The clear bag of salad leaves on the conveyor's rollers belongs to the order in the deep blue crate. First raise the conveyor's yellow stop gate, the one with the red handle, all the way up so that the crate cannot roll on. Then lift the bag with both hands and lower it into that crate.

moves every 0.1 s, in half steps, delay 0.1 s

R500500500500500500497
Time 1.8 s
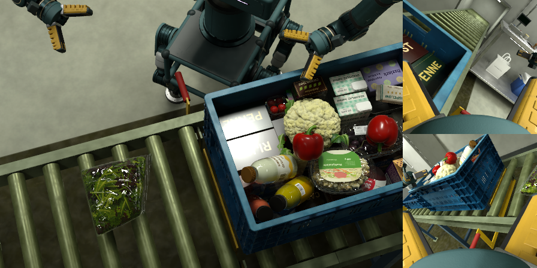C565 R420873500577507437440542432087e405797567 L564869478413507451453456577087e618782495

R512512501502502502500
R528530501506504503491
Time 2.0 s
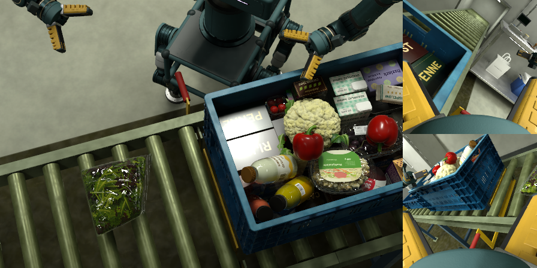C565 R420873500577507437440542432087e405797567 L564869478413507451453456577087e618782495

R550552504511506505500
R568570506517508508494
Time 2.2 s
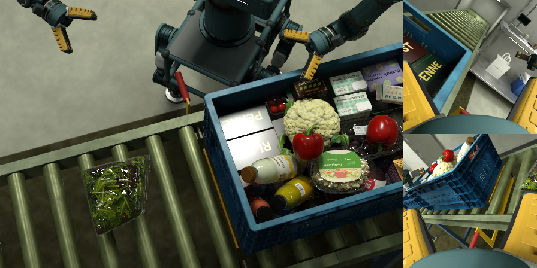C565 R424877500576510435438543434079e405797567 L564869478413507451453456577087e618782495

R580580507519508510500
R584584508519508510495
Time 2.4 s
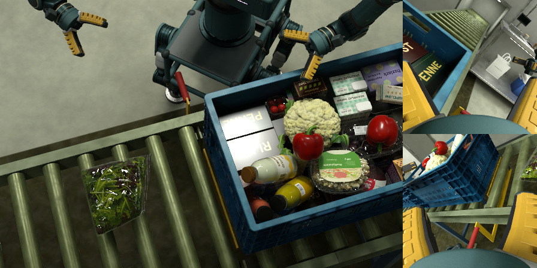C565 R431885501573516434435545439074e405798565 L564869478413507451453456577087e618782495

R582582507519508510500
R582584507519510510497
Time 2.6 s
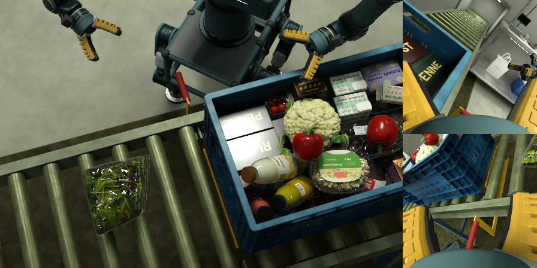C565 R440894502571523433432547444070e405802563 L564869478413507451453456577087e618782495

R582584507519510512500
R582584507521510512500
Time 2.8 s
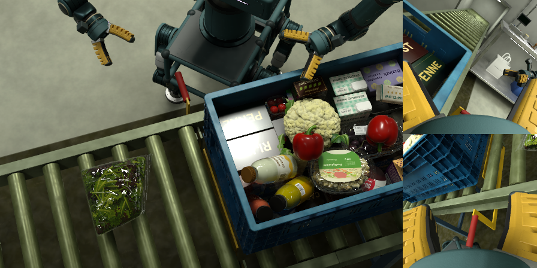C565 R448902502568529432428548449068e404806560 L564869478413507451453456577087e618782495

R580582507521508510500
R582584507519508510497
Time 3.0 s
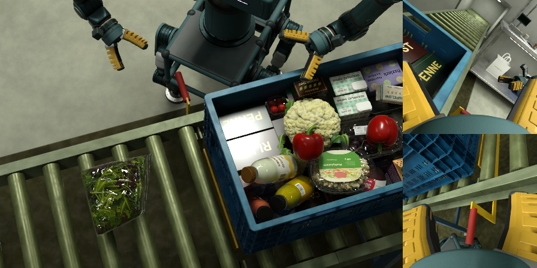C565 R456911503564537433425548455068e404812558 L564869478413507451453456577087e618782495

R582584507519510510500e511576461
R582582507519510510500e520574452
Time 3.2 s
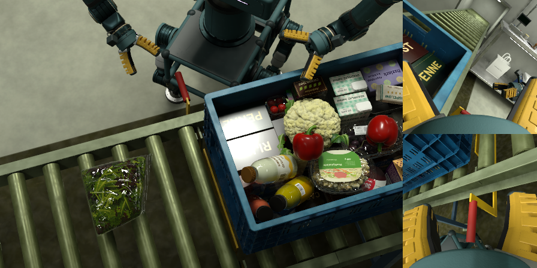C565 R465920504561543433422549460067e404820555 L564869478413507451453456577087e618782495

R574574509519508510500e531562443
R562564507515508510500e535554446
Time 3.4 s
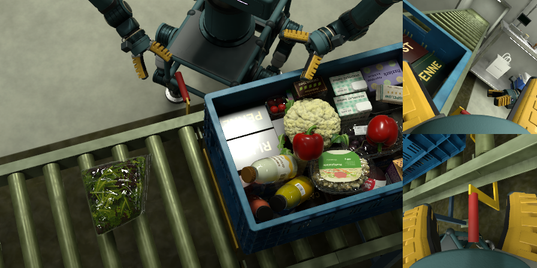C565 R473928504557550435419549466067e406828550 L564869478413507451453456577087e618782495

R544548503511506507500e531538455
R532536502507504505500e526530467
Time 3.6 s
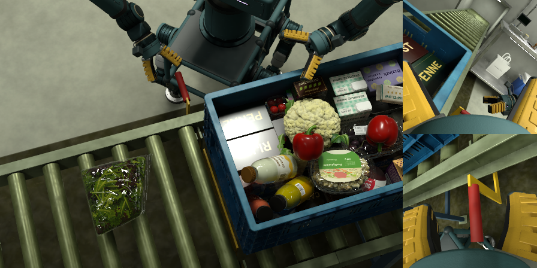C565 R479934505554554436417548471067e409834544 L564869478413507451453456577087e618782495

R520522502506502503500e514516482
hold
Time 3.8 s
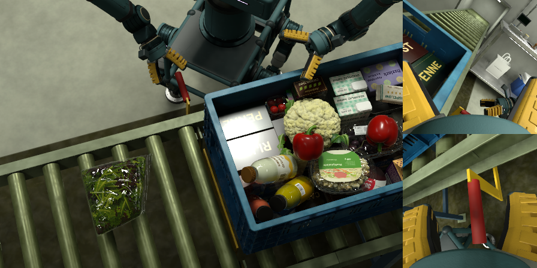C565 R482937505553557437416547473067e412837540 L564869478413507451453456577087e618782495

hold
hold
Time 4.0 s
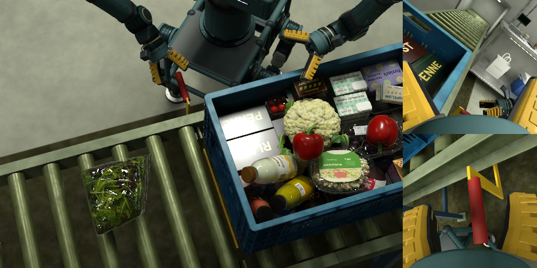C565 R483938505552557437416547473067e413838540 L564869478413507451453456577087e618782495

R502504498500502500493
R512524499
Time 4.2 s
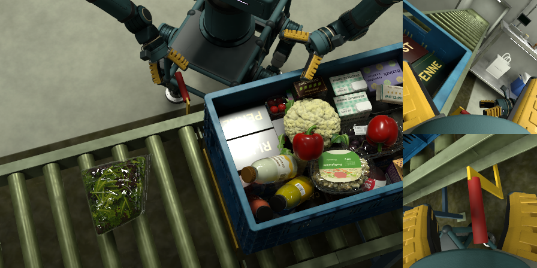C565 R483938505552557437416547473067e413838540 L564869478413507451453456577087e618782495

R522546501500500500484
R530566501
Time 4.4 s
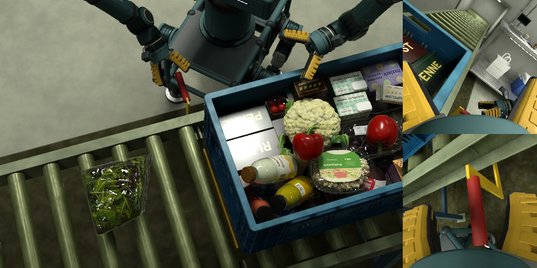C565 R484941505552557437416547474067e413840539 L564869478413507451453457577087e618782495

R536574502500500500483
R530560501
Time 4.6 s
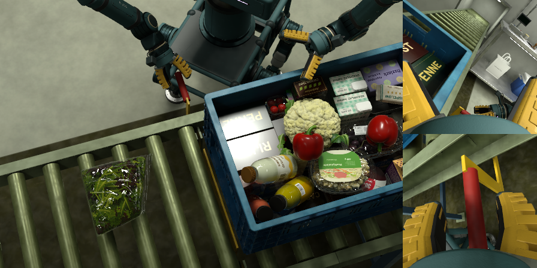C565 R488948505552557437416547474050e416847538 L564869478413507451453456577087e618782495

R518536500
R508518501
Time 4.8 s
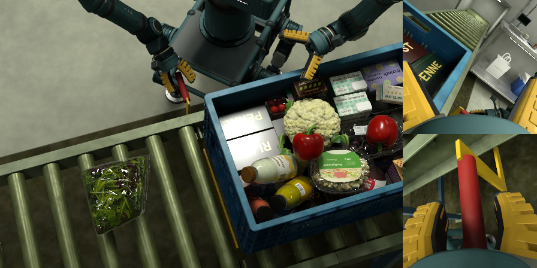C565 R491954505552557437416547474049e419856537 L564869478413507451453456577087e618782495

hold
hold
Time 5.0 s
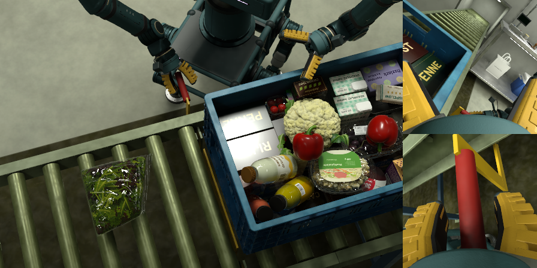C565 R491955505552557437416547474049e420856537 L564869478413507451453456577087e618782495

R500500500500500500460
R500500498500500500460
R500500498500500500460
R500500500
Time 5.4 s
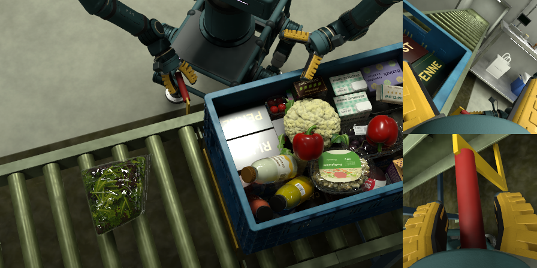C565 R491955505552557437416547474049e420856536 L564869478413507451453456577087e618782495

R500500500500500500460
R500500500500500500474
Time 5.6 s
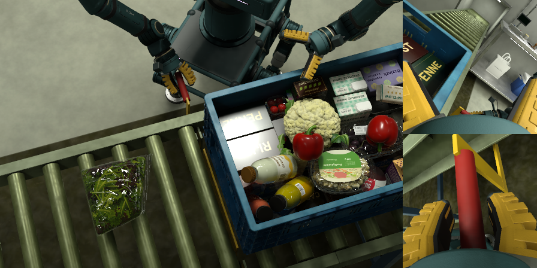C565 R491955505552557437416547474027e420856536 L564869478413507451453456577087e618782495

hold
hold
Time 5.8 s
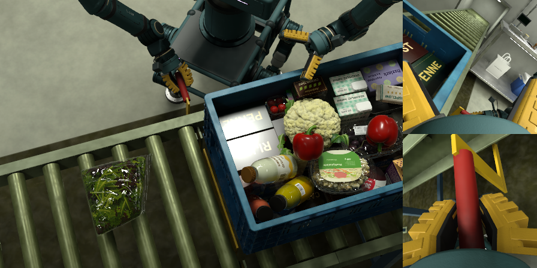C565 R491955505552557437416547474018e420856537 L564869478413507451453456577087e618782495

R502496500
R502482500
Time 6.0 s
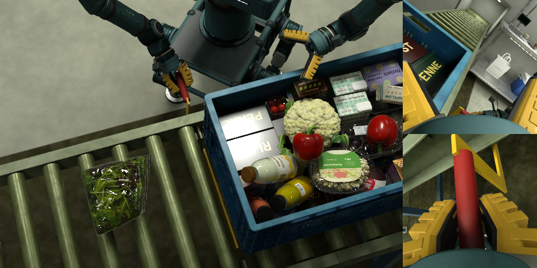C565 R491955505552557437416547474018e420856537 L564869478413507451453456577087e618782495

R504464500
R504442498
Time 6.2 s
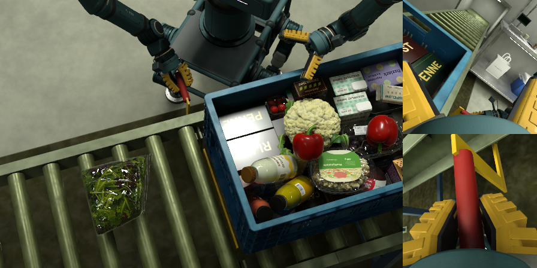C565 R491955505552558437416547474017e420856536 L564869478413507451453456577087e618782495

R504432498
R502430502
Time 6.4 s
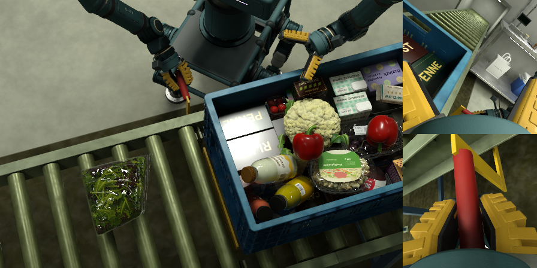C565 R491951505552558437416547474017e419852536 L564869478413507451453456577087e618782495

R502444502
R502466502
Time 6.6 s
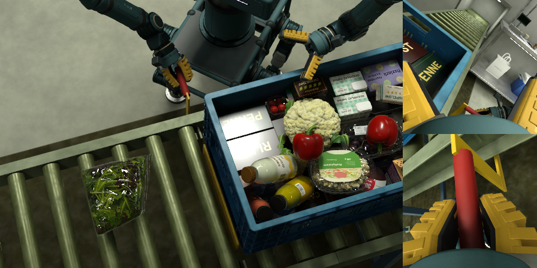C565 R491945506552558437416547475017e418847535 L564869478413507451453456577087e618782495

hold
hold
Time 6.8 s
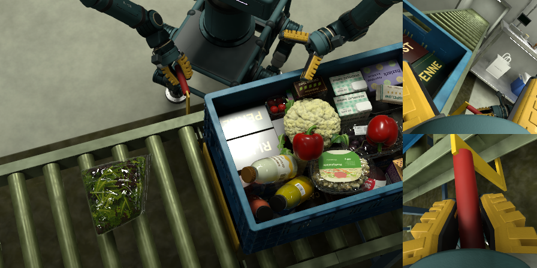C565 R491944506552559438416548475017e418845535 L564869477413507451453456577087e618782495

R504492498496500502540 L495482493508502503493
R504494498496500502540 L486464484515504506482
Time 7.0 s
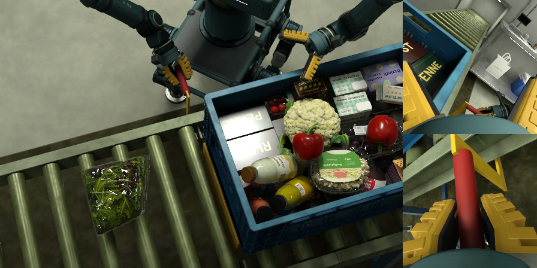C565 R491944506552559438416548475017e418845535 L564869477413507451453456577087e618782495

R504494498496500500540 L465444468524508503500
R500494500498500500532 L449438452527510497477
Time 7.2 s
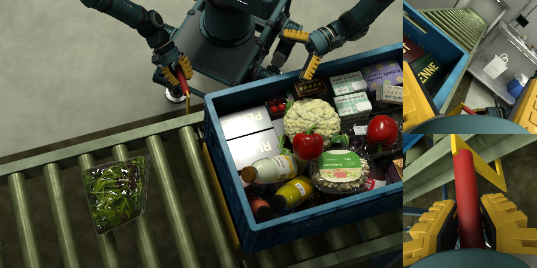C565 R491943505552558437416547474024e418845534 L562865476412508452455452575085e615778496

R489484495 L432436444523512489500
R480464486e485460508 L422442441520512484495
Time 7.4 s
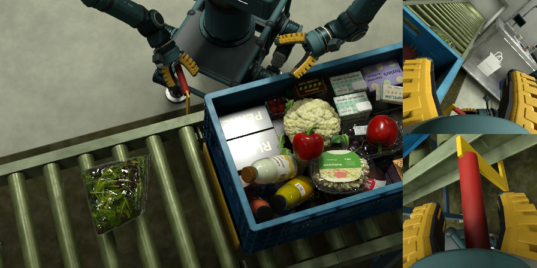C565 R492943505552557437416548474055e418845535 L557859471411513457457445572063e609769500

R471444470500500502500e483438510 L418450442516514480500
R463434455498500504497e487420505 L416456440513514475496
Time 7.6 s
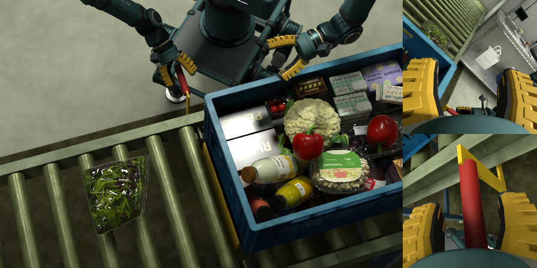C565 R490939504552557437416547474055e417841535 L549853465410520462458442570059e602762504

R461440441497500506500e498422500 L414462442509514473500e473478521
R462448429497500508500e504430496 L412464441509514473496e463480508
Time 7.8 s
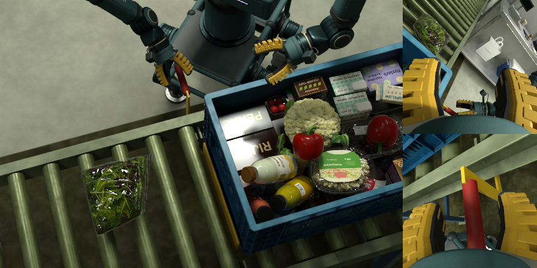C565 R486933500551558436415546474055e415833536 L541849459410530468457442569056e597757507

R465458419497500512500e511444491 L414466440507514471500
R466466415495500511497e516456488 L408468441506514468497
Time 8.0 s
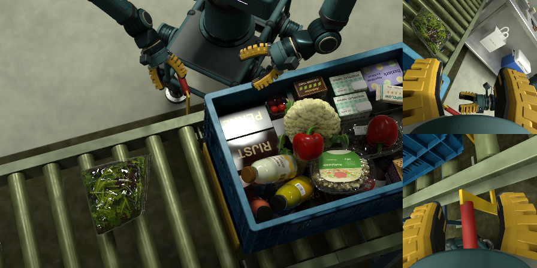C565 R482927493550558436414544473054e416826535 L532845453412539474455444569054e594755508

R466468415495500511500e518462486 L410472441504514468500
R468468414495500511500e520466484 L410476441504512468497
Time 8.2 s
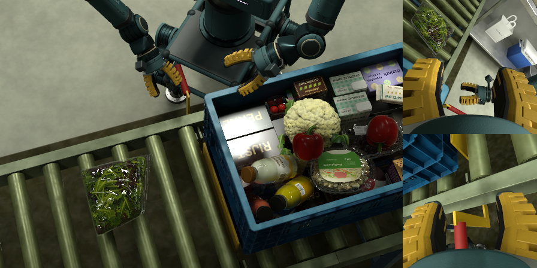C565 R478923484547559435412539472052e417821534 L522841447415549480453448571052e589754507

R468468414495500511500e520470484 L408484441501510470500
R466468413495502511497e515474490 L404492443500506468497
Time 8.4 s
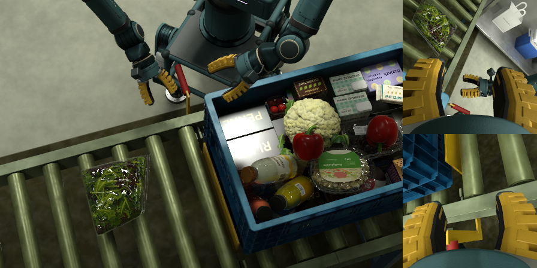C565 R475920475545560434411535472052e419818533 L513839441420559485451452573051e584755504

R466468415495502511500e513482491 L406508445496500469500
R466470415494500513500e513490489 L409524449491494471497
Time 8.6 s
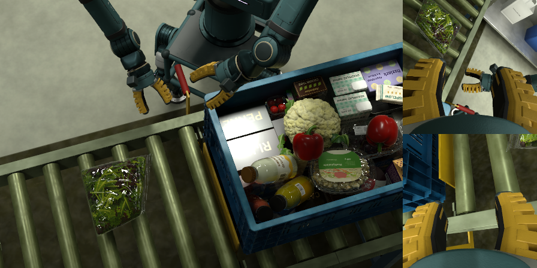C565 R471917466542561433409531471051e421815532 L503838435427567487448458574049e576756499

R468468414494500513500 L419548456487484472500
R468468416495500511500 L430566464485478476500
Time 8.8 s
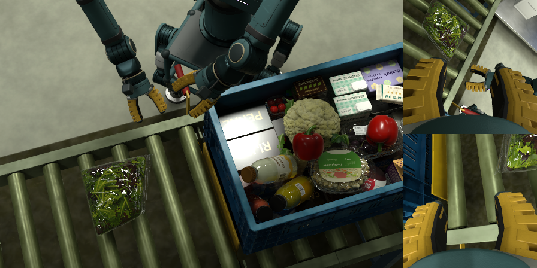C565 R468914457539561431408526471051e422814531 L493840430435574484443466575048e566758496

R466468415495502511500 L446580478480472484500
R465470417497502512497 L463584488477470489500
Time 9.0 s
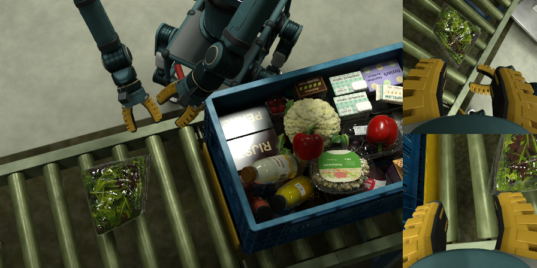C565 R463910446536562430407521470051e424814529 L483848425444579473433477571048e551761493

R468468414495500511500 L478588497477468493500
R466468413495500511500 L488590501478468495500
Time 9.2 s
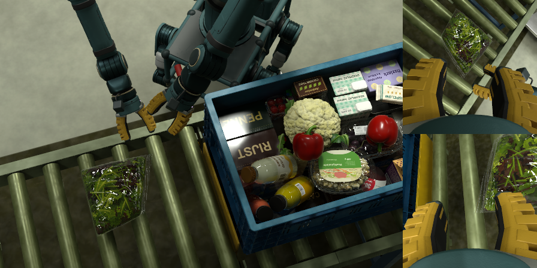C565 R461907440534562429406518470051e424815528 L480854425449578464427483567048e548763492

R464470411494502513500 L495592505476466497500e464546468
R466468411494502513500 L501592508476466499500e462552465
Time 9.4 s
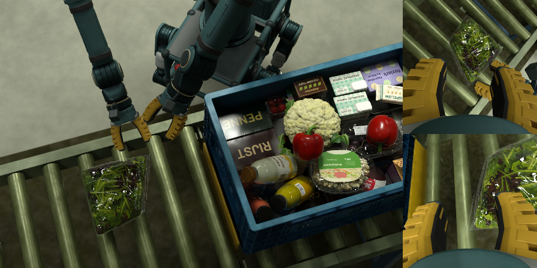C565 R456903428531562428405512470049e423822528 L478865424456574449418490557048e541769488

R468470416495500511500 L503586510478468501500e456558467
R465470417495500511500 L501586510478470501500e449564470
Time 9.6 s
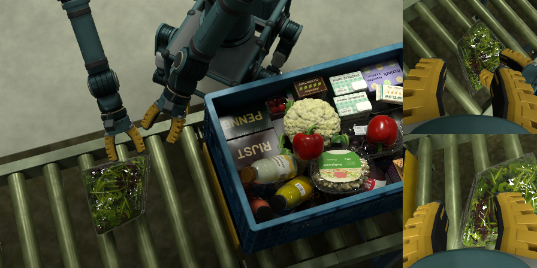C565 R454901422528562427405508470049e424826527 L478872425461571441414494550048e539772487

R468474426495500509500 L501578510480474502500e446564476
R479478439495500507500 L501562508482478502500e451556484
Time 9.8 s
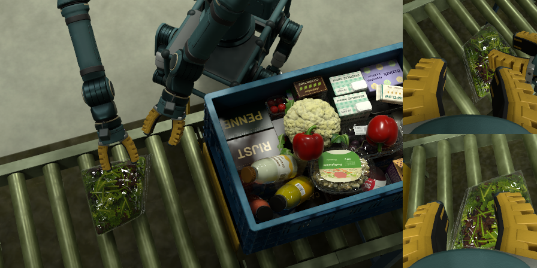C565 R449897411525562426405503470049e427836524 L478883426469564430408498539048e531781482

R483482454495502507500 L501544506486484500500
R490488469 L500532504490488499500
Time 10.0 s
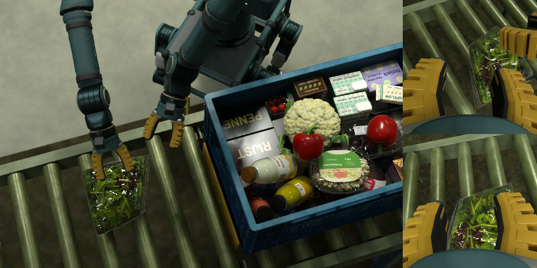C565 R447895407524562426405501470049e429838523 L478887427472561425406498534048e529784481

R494494483 L502516502
R501498494 L502506502
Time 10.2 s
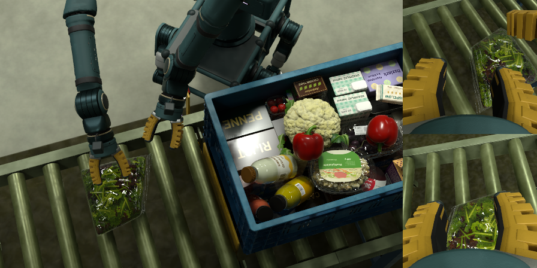C565 R446894403522562425404499471049e432840521 L478891427476558422404500530048e526788481

L500500500
hold
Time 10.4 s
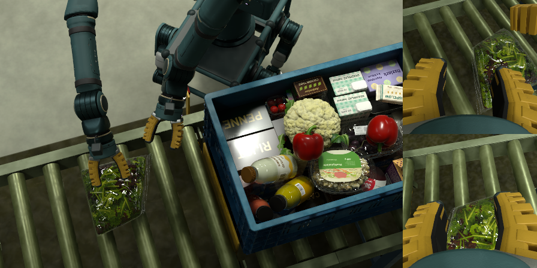C565 R446894402523562425404499471049e432840521 L478892428477557421404500528048e525788481

L500502500
R500508500e500504498 L500510500e502510500
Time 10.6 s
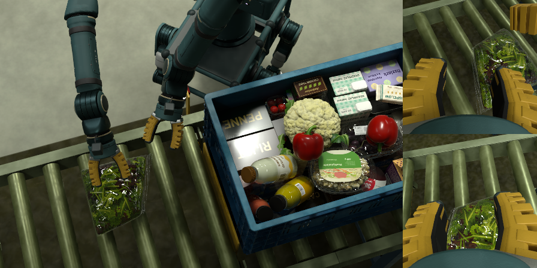C565 R446894402522562425404499471049e432840521 L478892427477557421404500529048e525789481

R500524500e500518498 L500524500e502524500
R500542500e500538500 L500540500e500540500
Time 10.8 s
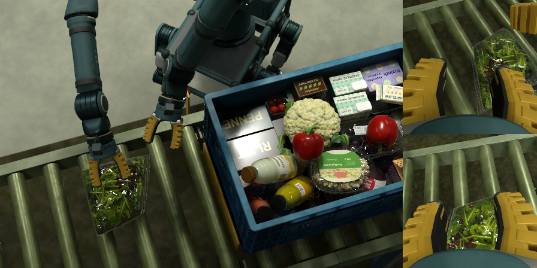C565 R446895403522562424404499471049e432840520 L478893428477557421404500529048e525789481

R500552500e502550500 L500550500e498548498
R500554500e502552500 L500554500e498552496
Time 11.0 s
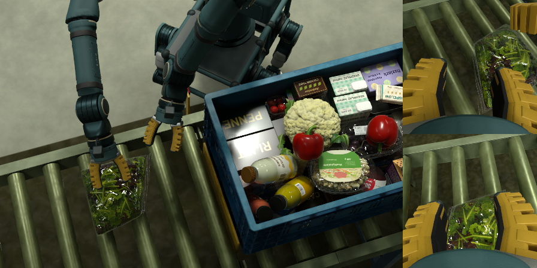C565 R446901403522562425404499471049e433847520 L478899428477557421404500529048e525796480

R500548500e502546500 L500548500e500548498
R500544500e500544500 L500546500e500546500
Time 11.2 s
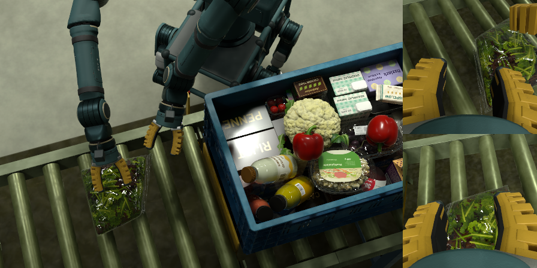C565 R446907402522562425404499471049e433852520 L478905427477557421404500529048e525801480

R500544500e500544500 L500544500e500544500
R498542500e500544500 L500542500e500542500
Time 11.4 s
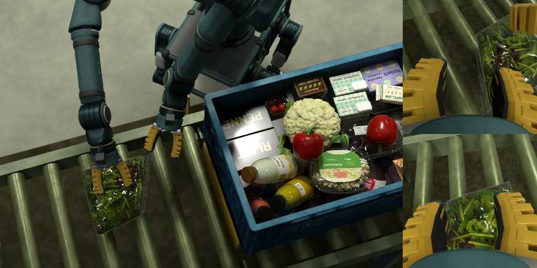C565 R446911403522562424404499471049e433857520 L478909427477557421404500529048e525806480

R500532500e498534502 L500530500e504532504
L500514500e504516504
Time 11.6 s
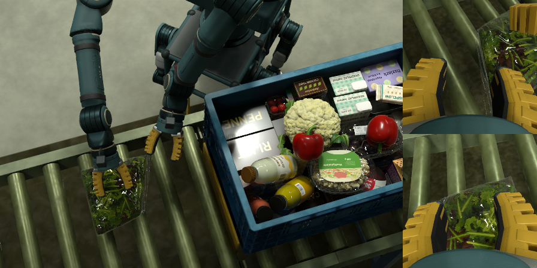C565 R446914402522562425404499471049e433859520 L478912427477557421404500529048e525808480

Le502504502
hold
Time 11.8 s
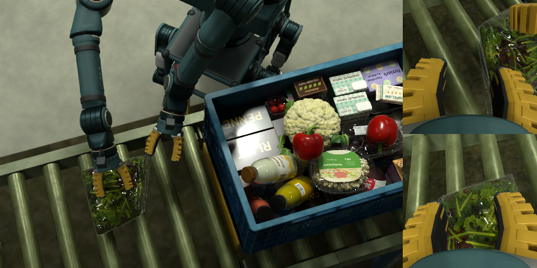C565 R446915402522561424404499471049e432861520 L478913427477557421404500529048e526810481

hold
hold
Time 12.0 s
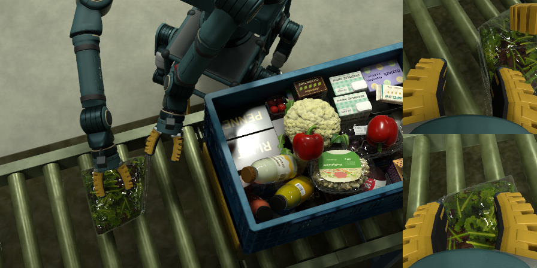C565 R446915403522562424404499471049e432861520 L478913427477557421404500529048e526810481

R500520500
R500540500
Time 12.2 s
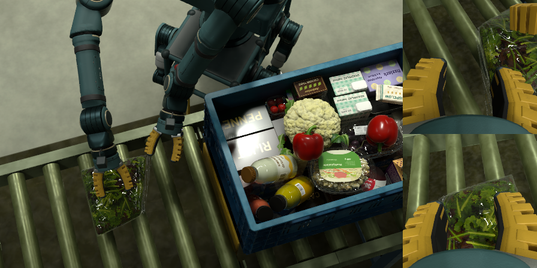C565 R446915403522562424404499471049e432861520 L478913427477557421404500529048e526810481

R500556500
R498554500
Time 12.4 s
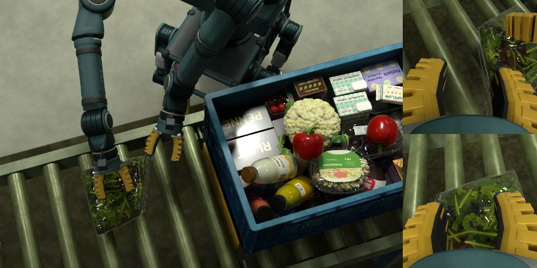C565 R446920402522562425404499471049e433864520 L478913427477557421404500529048e526810481

R500546500
R500544504502500500500
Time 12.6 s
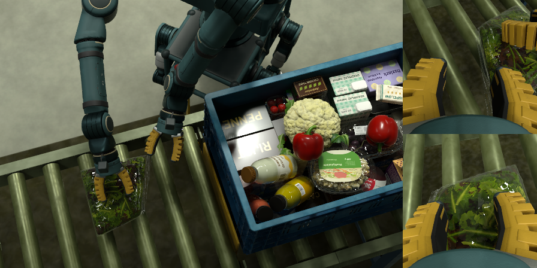C565 R446924402522561424404498471049e435868520 L478913428477557421404500529048e526810481

R496536516504504498500
R495526530506506497500
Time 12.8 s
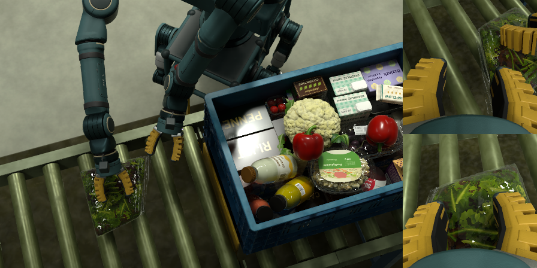C565 R445926403521559422404496471049e435870520 L478913428477557421404500529048e525810481

R491518541509510495500 L500500500
R487516545508512497500
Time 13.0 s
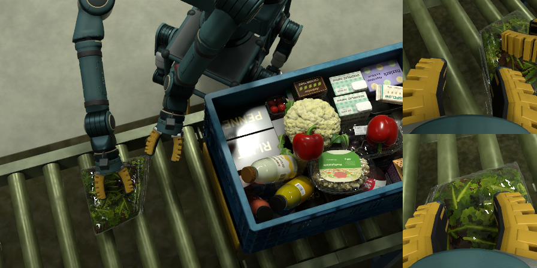C565 R445927406519559422404496474049e432867522 L478913427477557421404500529048e525810481

R490516547506510497500
R492516547507510495500
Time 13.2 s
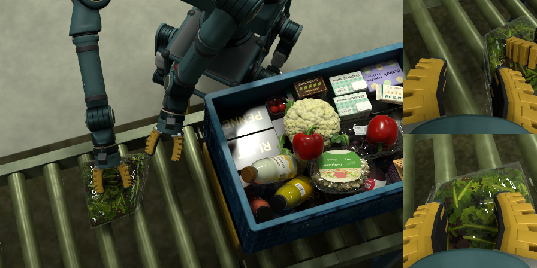C565 R443927410516560421403496478049e430860522 L478913428477557421404500529048e526810481

R490514553507512495500e531408479
R486514555506514497500e541418479
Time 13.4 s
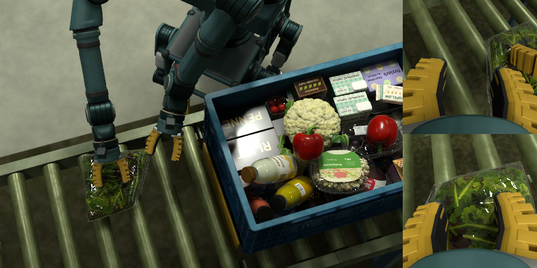C565 R442927414514560421402497481049e431850521 L478913428477557421404500529048e526810481

R481514556504514498500e536434486
R482514550504512496500e527452493
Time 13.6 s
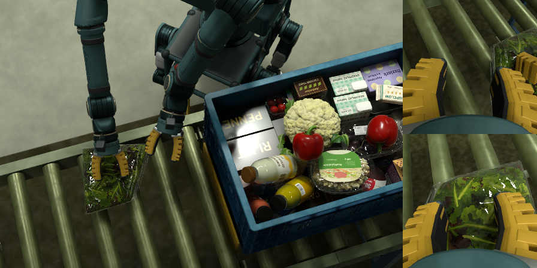C565 R441927421509560421401497486049e438837518 L478913428477557421404500529048e525810481

R485508541504510496506e514468498
R491490525504508496500e504470504
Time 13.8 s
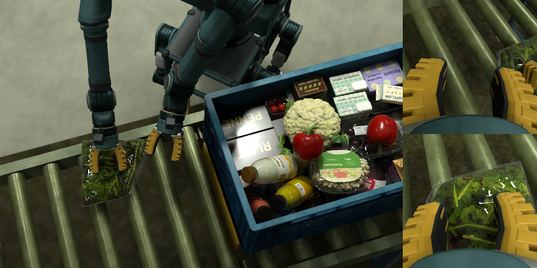C565 R439927424507561421401497489049e440833517 L478913428477557421404500529048e525810481

R493466511502504498505
R478434497
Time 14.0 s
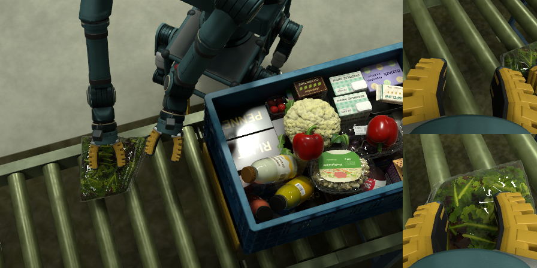C565 R439926426506561421400498491049e440831517 L478913427477557421404500529048e526810481

R459422493498500498500
R437448489498500498494
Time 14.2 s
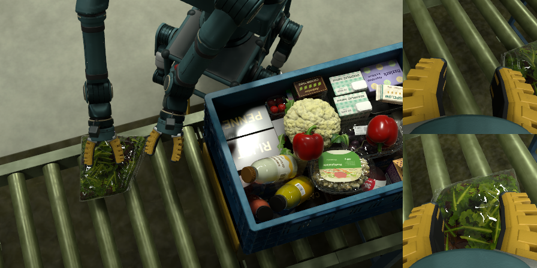C565 R436918425506561421400498491056e439827520 L478913427477557421404500529048e526810481

R423482485498500498500
R421500485498500498495
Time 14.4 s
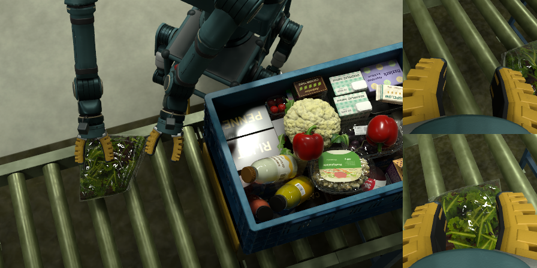C565 R429914424506561421400498491052e433826524 L478913428477557421404500529048e526810481

R429498488496500498500
R435494490e431610558
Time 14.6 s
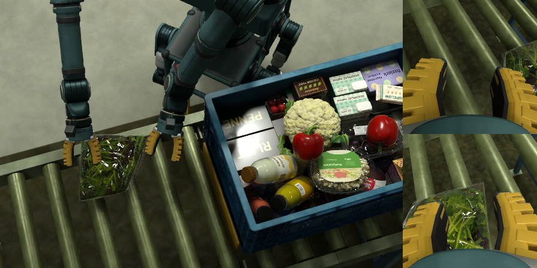C565 R420914422507560420400499491049e418841533 L478913427477557421404500529048e526810481

R437496491496500500500e459592538
R445496488494500499497
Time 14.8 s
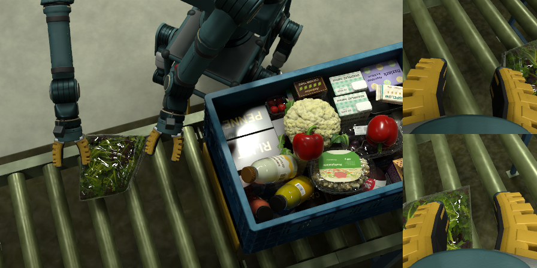C565 R415913422507560420400499491049e415847536 L478913427477557421404500529048e526810481

R447500488
R453498490496500498500
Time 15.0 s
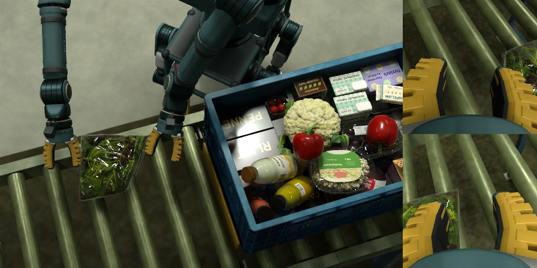C565 R409913421507558419400500491047e413854539 L478913427477557421404500529048e526810481

hold
R494502499
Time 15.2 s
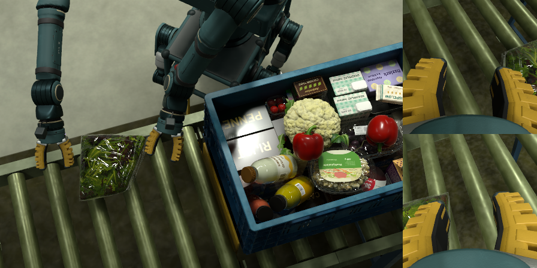C565 R404913420508558419400500491047e413860540 L478913427477557421404500529048e526810481

hold
hold
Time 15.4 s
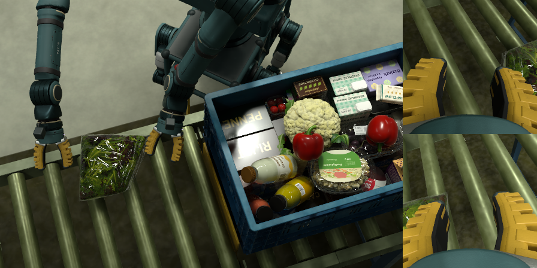C565 R404913420508557418400500491047e413862540 L478913427477557421404500529048e526810481

R498528504500502500500 L498530504500502500500
R497558508500504500500 L495562505500504500500
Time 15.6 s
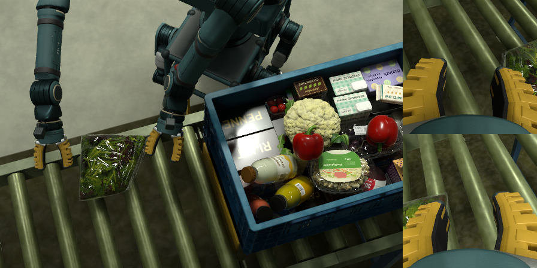C565 R404914420507557418400500491047e413862540 L478913427477557421404500529048e526810481

R495588509500506500500 L493590507500506500500e496580461
R495592507500506500500 L491594507500508500500e503588460
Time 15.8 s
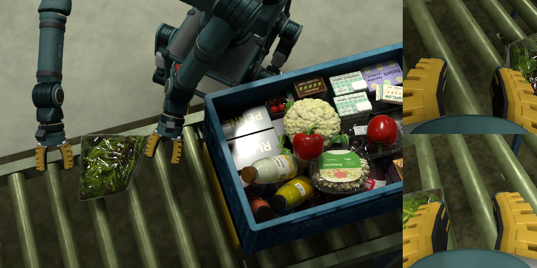C565 R404921421506557418400500493047e413865540 L478921428475557422405500530048e525815479

R497576506 L497578506e510580465
R502554502500502500500 L496554504e513560475
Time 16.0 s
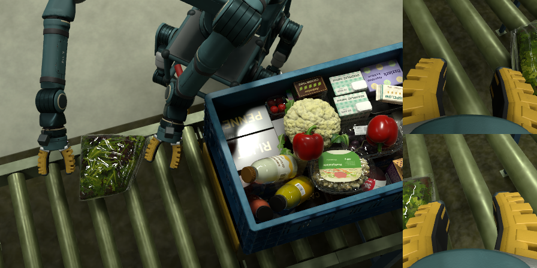C565 R403932422505557418400500495047e416874539 L477933429474558423406501533048e525828473

R514526500 L486526500500500502500
R530510498 L473510503
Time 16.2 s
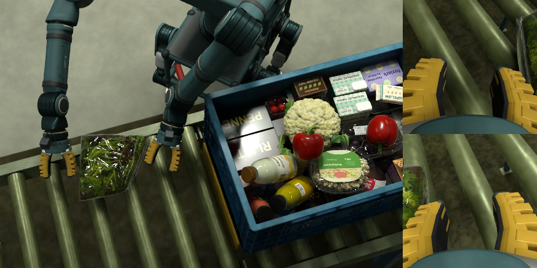C565 R404935422504557418400500495047e417876539 L476935429473557423406500533048e526830472

R533500496 L468500502
R530498498 L469498504
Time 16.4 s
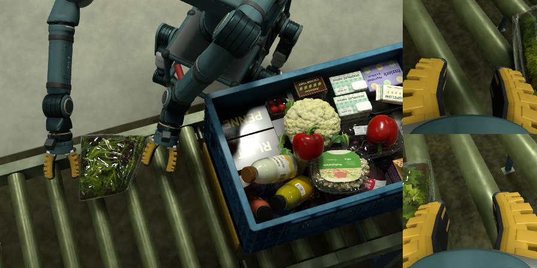C565 R406935421504557418400500496046e417875538 L474936429473558423405500533047e525833472

R533502496 L470498502
R533502496502498498500 L472494501
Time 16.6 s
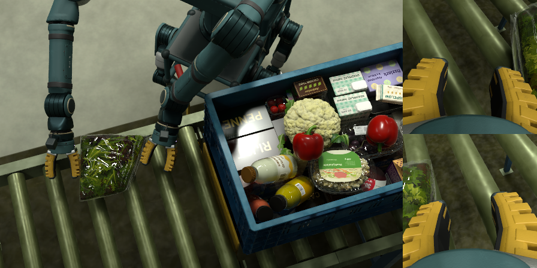C565 R407935421503557418400499496044e417872538 L473936430473558423406500533046e524833472

R530492498 L474480499
R528474499 L478462497
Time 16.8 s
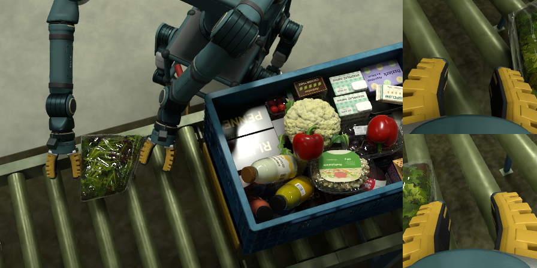C565 R408934421502557418400499497044e417869537 L472936430473558423406501534045e524832473

R524446499 L480436498
R522424499 L482416496
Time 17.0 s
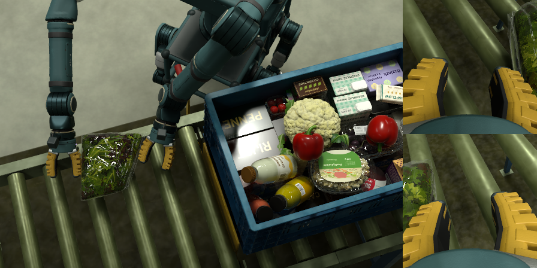C565 R408931421502557418400499497045e416867537 L472932430473558423406501534046e524831473

R520420498 L484414498
R518430498 L486422498e503440523
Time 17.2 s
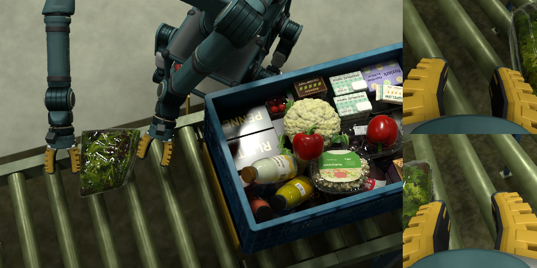C565 R409923421502557418400499496045e415859537 L471924430473558423406501534046e526824474

R516460500 L486452498
R516486500 L486480498
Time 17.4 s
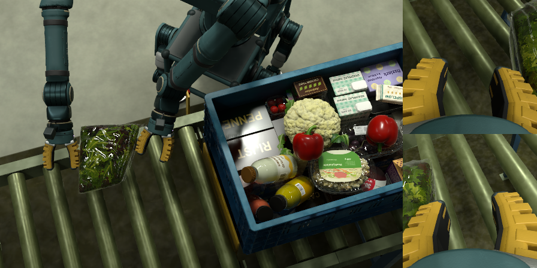C565 R409916421503557418400499496046e414852537 L471917430473558423406500534046e527818476

L488494497
hold
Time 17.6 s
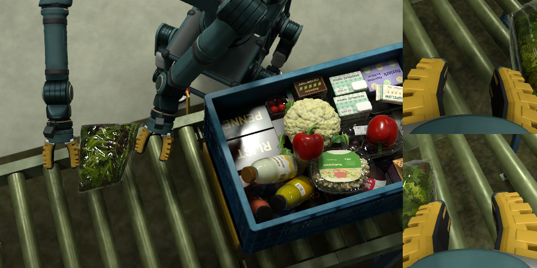C565 R409916421503557418400499496046e414850537 L471917430473558423406500533046e527816477

hold
hold
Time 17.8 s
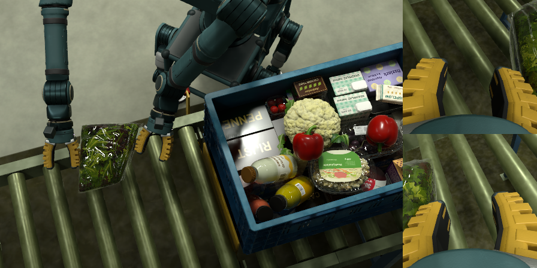C565 R409915421503557418400500496046e414850537 L471916430473558423406500533046e527816477

hold
hold
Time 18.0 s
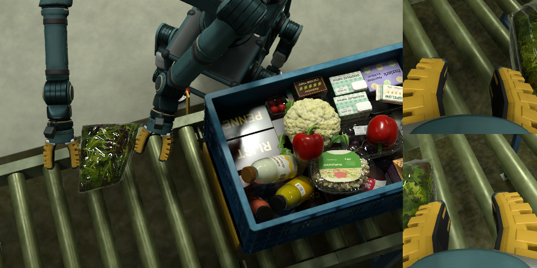C565 R410916421503557418400500496046e414850537 L470916430473558423406500533047e527816477

R510478497 L492474499
R511454495502498498500 L492450497502498500500
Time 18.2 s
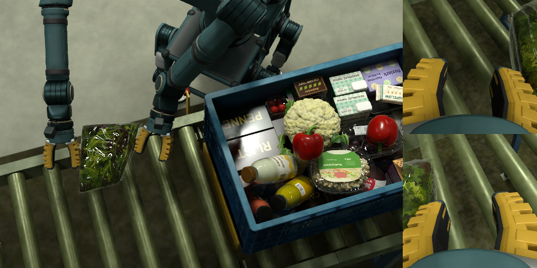C565 R410915421503557418400500496046e414850537 L470916430473558423406500533047e527816477

R509422493504496498500 L493416495
R509404491506496497500 L493398495504496500500
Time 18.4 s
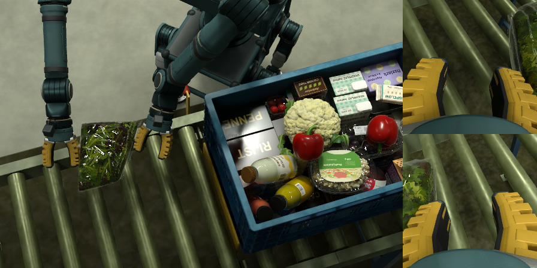C565 R410910421503558418400500496046e414848537 L470910429474559423406500533047e528813478

R509392489506496497500 L493386493506496499500
R511390489506496497500 L497384494506496499500
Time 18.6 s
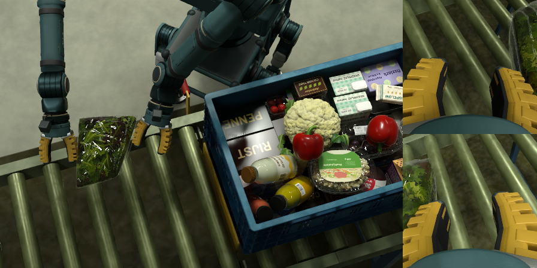C565 R410897419505560420400501495046e414842539 L470897429475560424405500532047e532801483

R519394490508496497500 L504386496506496499500
R529396491508496497500 L514388500508496499500
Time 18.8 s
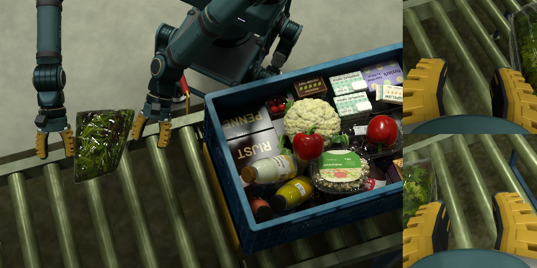C565 R411886418506562422400502494046e414837539 L471885428476562425405500531047e536794488

R547400495508494497500e521436494 L532392504508496499500
R564412499509494495500 L549402508508496497500
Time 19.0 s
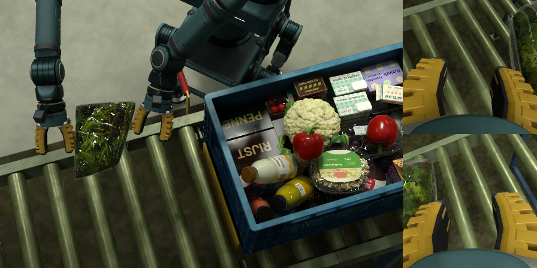C565 R413879418507563423400502493046e415835538 L473877428477564427405500530047e538790490

R584426504511494495500 L569418510510494497500
R598442507513494495500 L583432516512494497500
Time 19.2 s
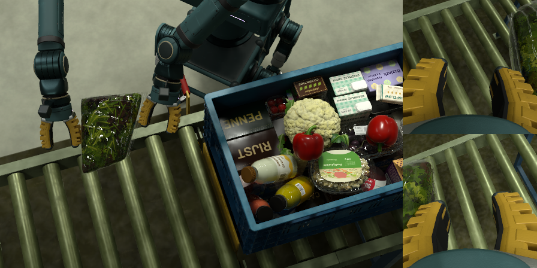C565 R419870418509566425400504491046e417828538 L479867429479567428404501529047e545783495

R608460510513494495500 L592450519512494497500
R613474513513494495500 L598462521510494497500
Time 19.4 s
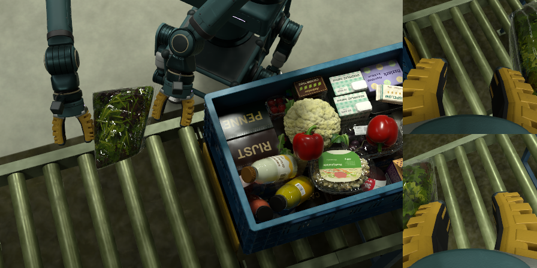C565 R429865419511569428401506490046e420822538 L488861431481570431404500527047e552778499

R617482516513494495500 L602472522510494497500
R615486517513494495500 L602478524510494497500
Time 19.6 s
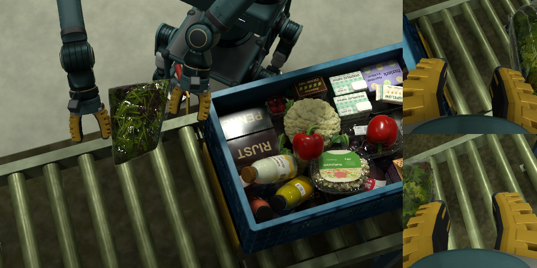C565 R439863420513571431401507488046e423817537 L498858433483572433403500525047e561774504

R619488518511494495500 L604480524512494497500
R619490520511494495500 L604482524512494497500
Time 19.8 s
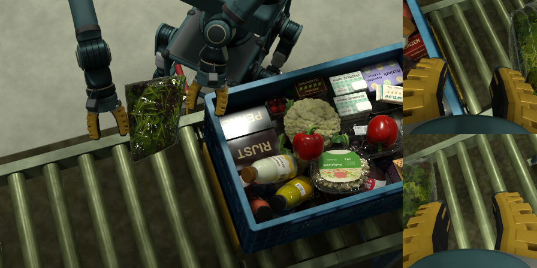C565 R451862421515574434401509487046e427813536 L509856435485575436403501523047e568771509

R617492520513494495500 L602484524510496497500
R616496522513494495500 L602486526510496497500
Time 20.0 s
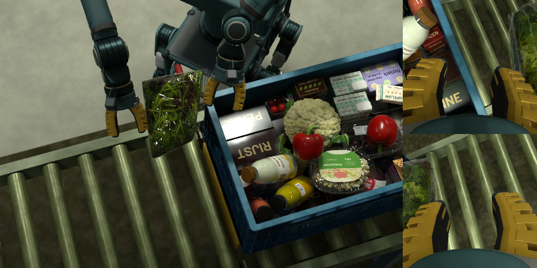C565 R462862423517576437402511486046e430810534 L520854438487578439402501522047e576769514

R620500524513494495500 L606488526513494495500
R618502524513494495500 L603492528513494495500
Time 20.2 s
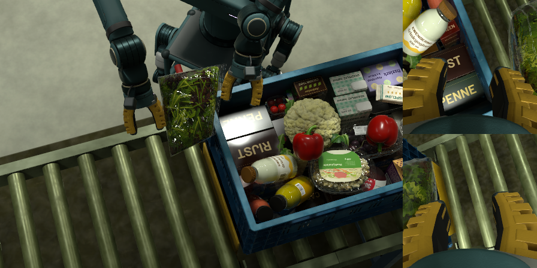C565 R473862425519578441402512485046e435807533 L531853440488580441402501521047e582768520

R616504524513494495500 L601496530512494497500
R618510528513494495500 L603498530512494497500
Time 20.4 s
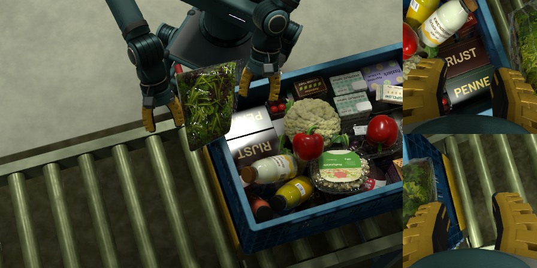C565 R484862427521580444402514483046e439806530 L541852443491583445402502519047e587767526

R618514528513494495500 L603502530512494497500
R614522527513494495500 L599510530512494497500
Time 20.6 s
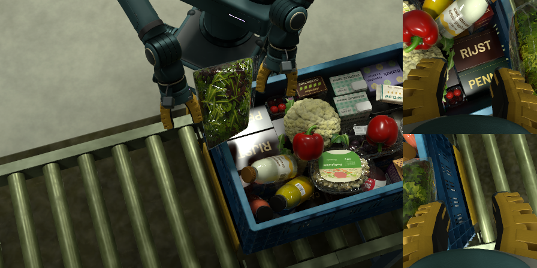C565 R498864430524583449403517482046e446804527 L555852447493586449401502517047e593766535

R602544522511494495500 L588534524510494497500
R587566516509496495500 L575558515508496497500
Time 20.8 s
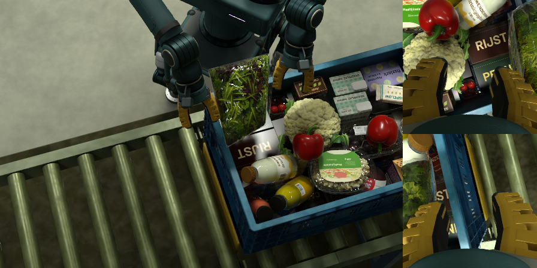C565 R506867432525584452403518481046e448804525 L562853449494587451401502516047e594766537

R562582507506498497500 L548578506506498497500
R534580500504498498500 L523580497502498498500
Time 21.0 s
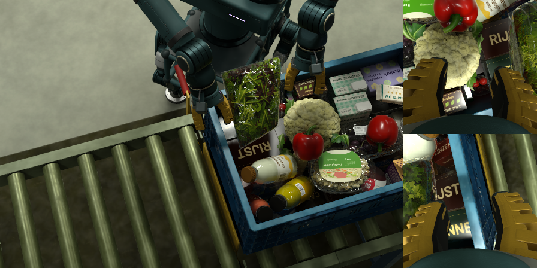C565 R514875433526585455404520481046e453807522 L570860450496589454401503515047e595766537

R516570498 L506574497
R511556495 L501560494
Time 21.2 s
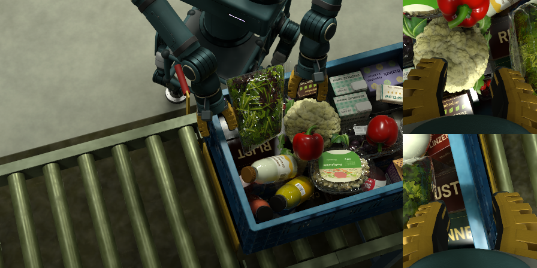C565 R516883433527586456404520481046e455810518 L572869450497589454401504514047e593767532

R508544497 L498548496
R506534499 L496536498
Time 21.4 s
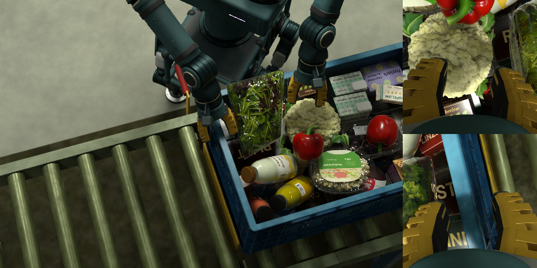C565 R516889432527586456404520481046e456814517 L572874449497589454401504514047e592768527

R506524501 L496526498
R506516501 L496518498
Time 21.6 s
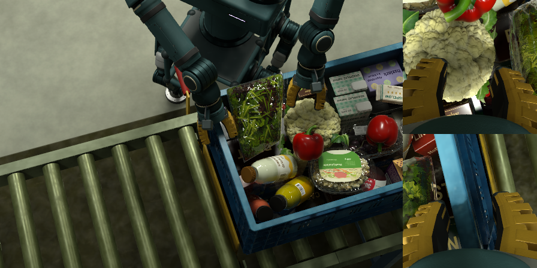C565 R516892432527586456404520481046e457815515 L572878449497589454401504514047e591769523

R508508501 L498510498
R506500501
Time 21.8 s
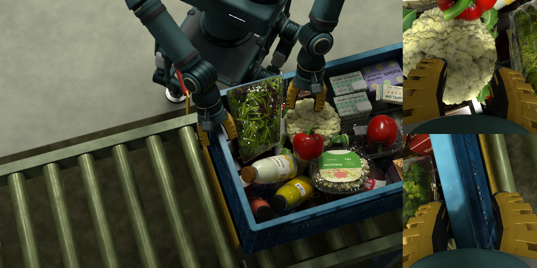C565 R516894432527586456404520481046e457817515 L572880449497589454401504514047e590769521

hold
hold
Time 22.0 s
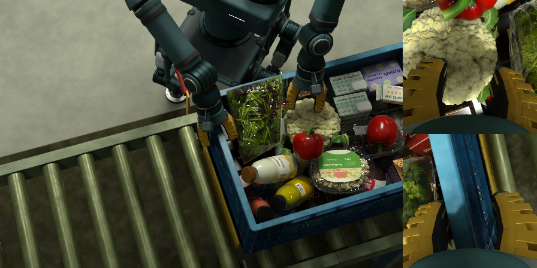C565 R516894432527586456404520481046e457817515 L572880449497589454401504514047e590769520

R504496500 L504498502
R502496500 L509496505
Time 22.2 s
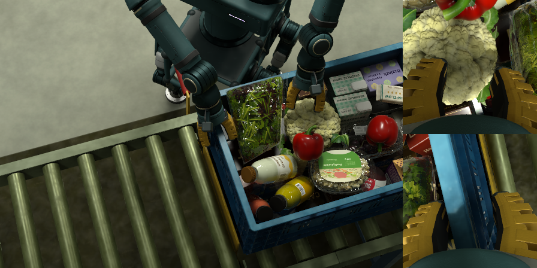C565 R516894432527586456404520480047e457817515 L572880449497589454401504514047e590769521

R498496500 L515494508
R496498500 L517494508
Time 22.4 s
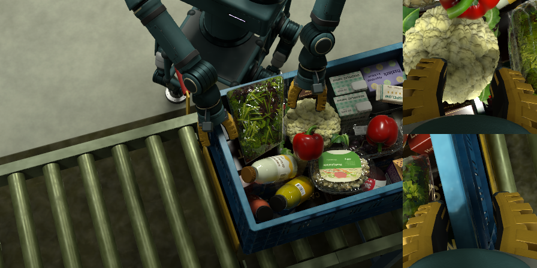C565 R516894432527585456404520480047e457817515 L573879449497589454401504514047e590769521

R494498499 L517494508
R496498500 L515494508
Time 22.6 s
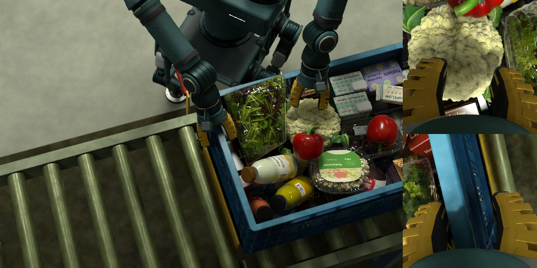C565 R516894431527585456404520480047e457817515 L575879450497589454401503514047e591769523

R494490501 L511490505
R494478501 L510484503
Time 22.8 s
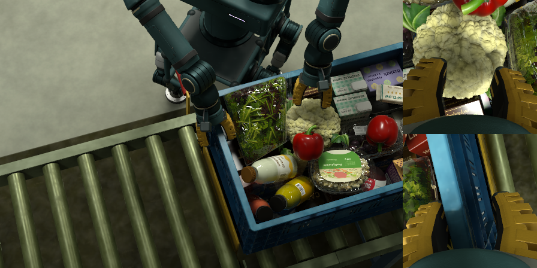C565 R515893431527585456404520480047e456817515 L577878451497589454401503514048e592769524

R491464505 L512472503
R489450507498500500505 L517462506
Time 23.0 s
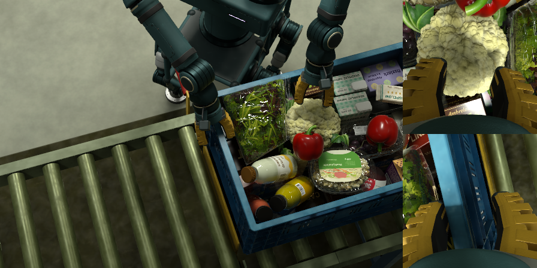C565 R514891431527585456404520480046e455816516 L578876451497589454401504514048e592768526

R482436512494498501500 L523452509
R474422513488498503519e481442540 L529442509498500502513
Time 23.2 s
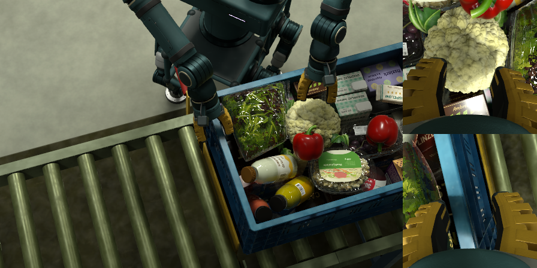C565 R512883433527585454404520480048e453811519 L580870452497589454401504514048e594767533

R466426516481496506500 L533438512494498501500
R462434516475496507514 L537440512490498501531
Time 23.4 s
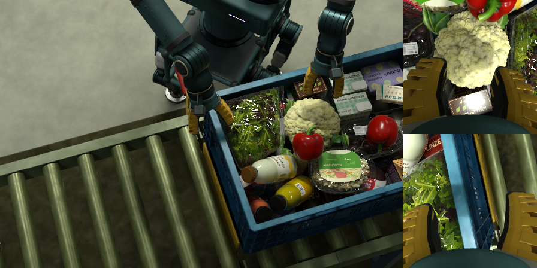C565 R510877434527583451404518478067e452808521 L583865453496588453401503514048e596767537

R458440517471496507500 L541442511486498502500
R462442516471496507507 L541446511483498504527
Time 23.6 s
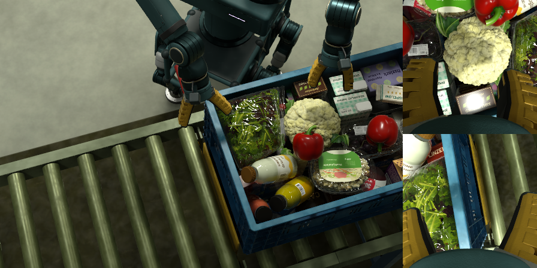C565 R506870436525578443404513475080e450801526 L587859454496586449401503513071e598767544

R468450512477496507500 L535456510486498502500
R479464510483498504500 L525470509490498501500
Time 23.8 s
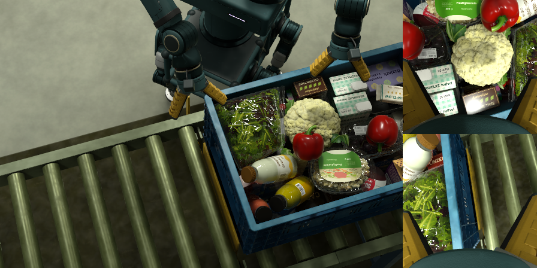C565 R502864437524573436404508473087e450794532 L591854455495583444401502512087e601767552

R487484505 L512484503494500501500
R496494502496500502500 L504494500
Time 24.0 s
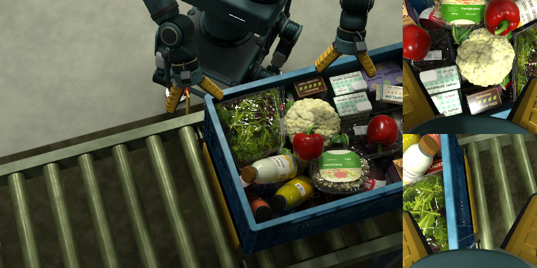C565 R500861438524570432404505472087e450791536 L593851456496581442401502511087e602768556

hold
hold
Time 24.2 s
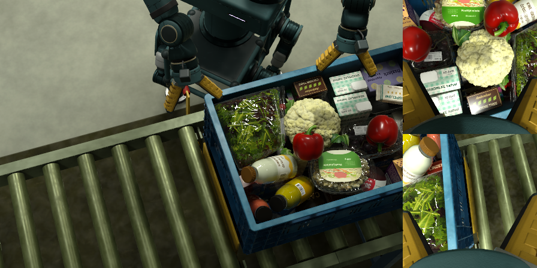C565 R500861438523569432404504472087e450790537 L593851456495581441401502511087e603769558

hold
hold
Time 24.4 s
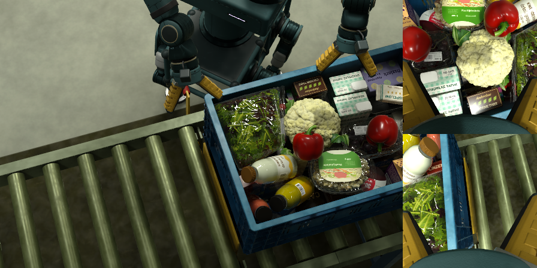C565 R500861438523569432404504472087e451789537 L593851456495581441401502511087e603769557

hold
hold
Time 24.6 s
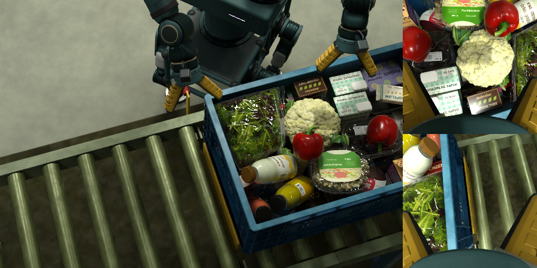C565 R500861438523569432404504472087e451789537 L593851456495581441401502511087e603768557

hold
hold
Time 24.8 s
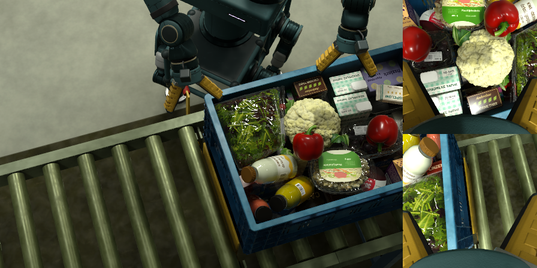C565 R500861438523569432404504472087e451789537 L593851456495581441401502511087e603768557

hold
hold
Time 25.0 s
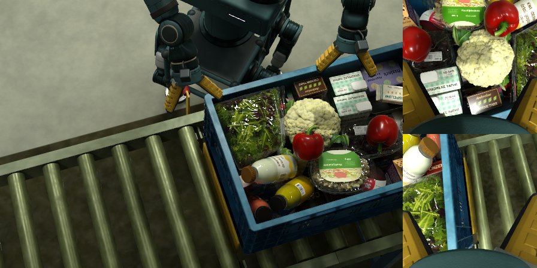C565 R500861438523569432404504472087e451789537 L593851456495581441401502511087e603768557

done
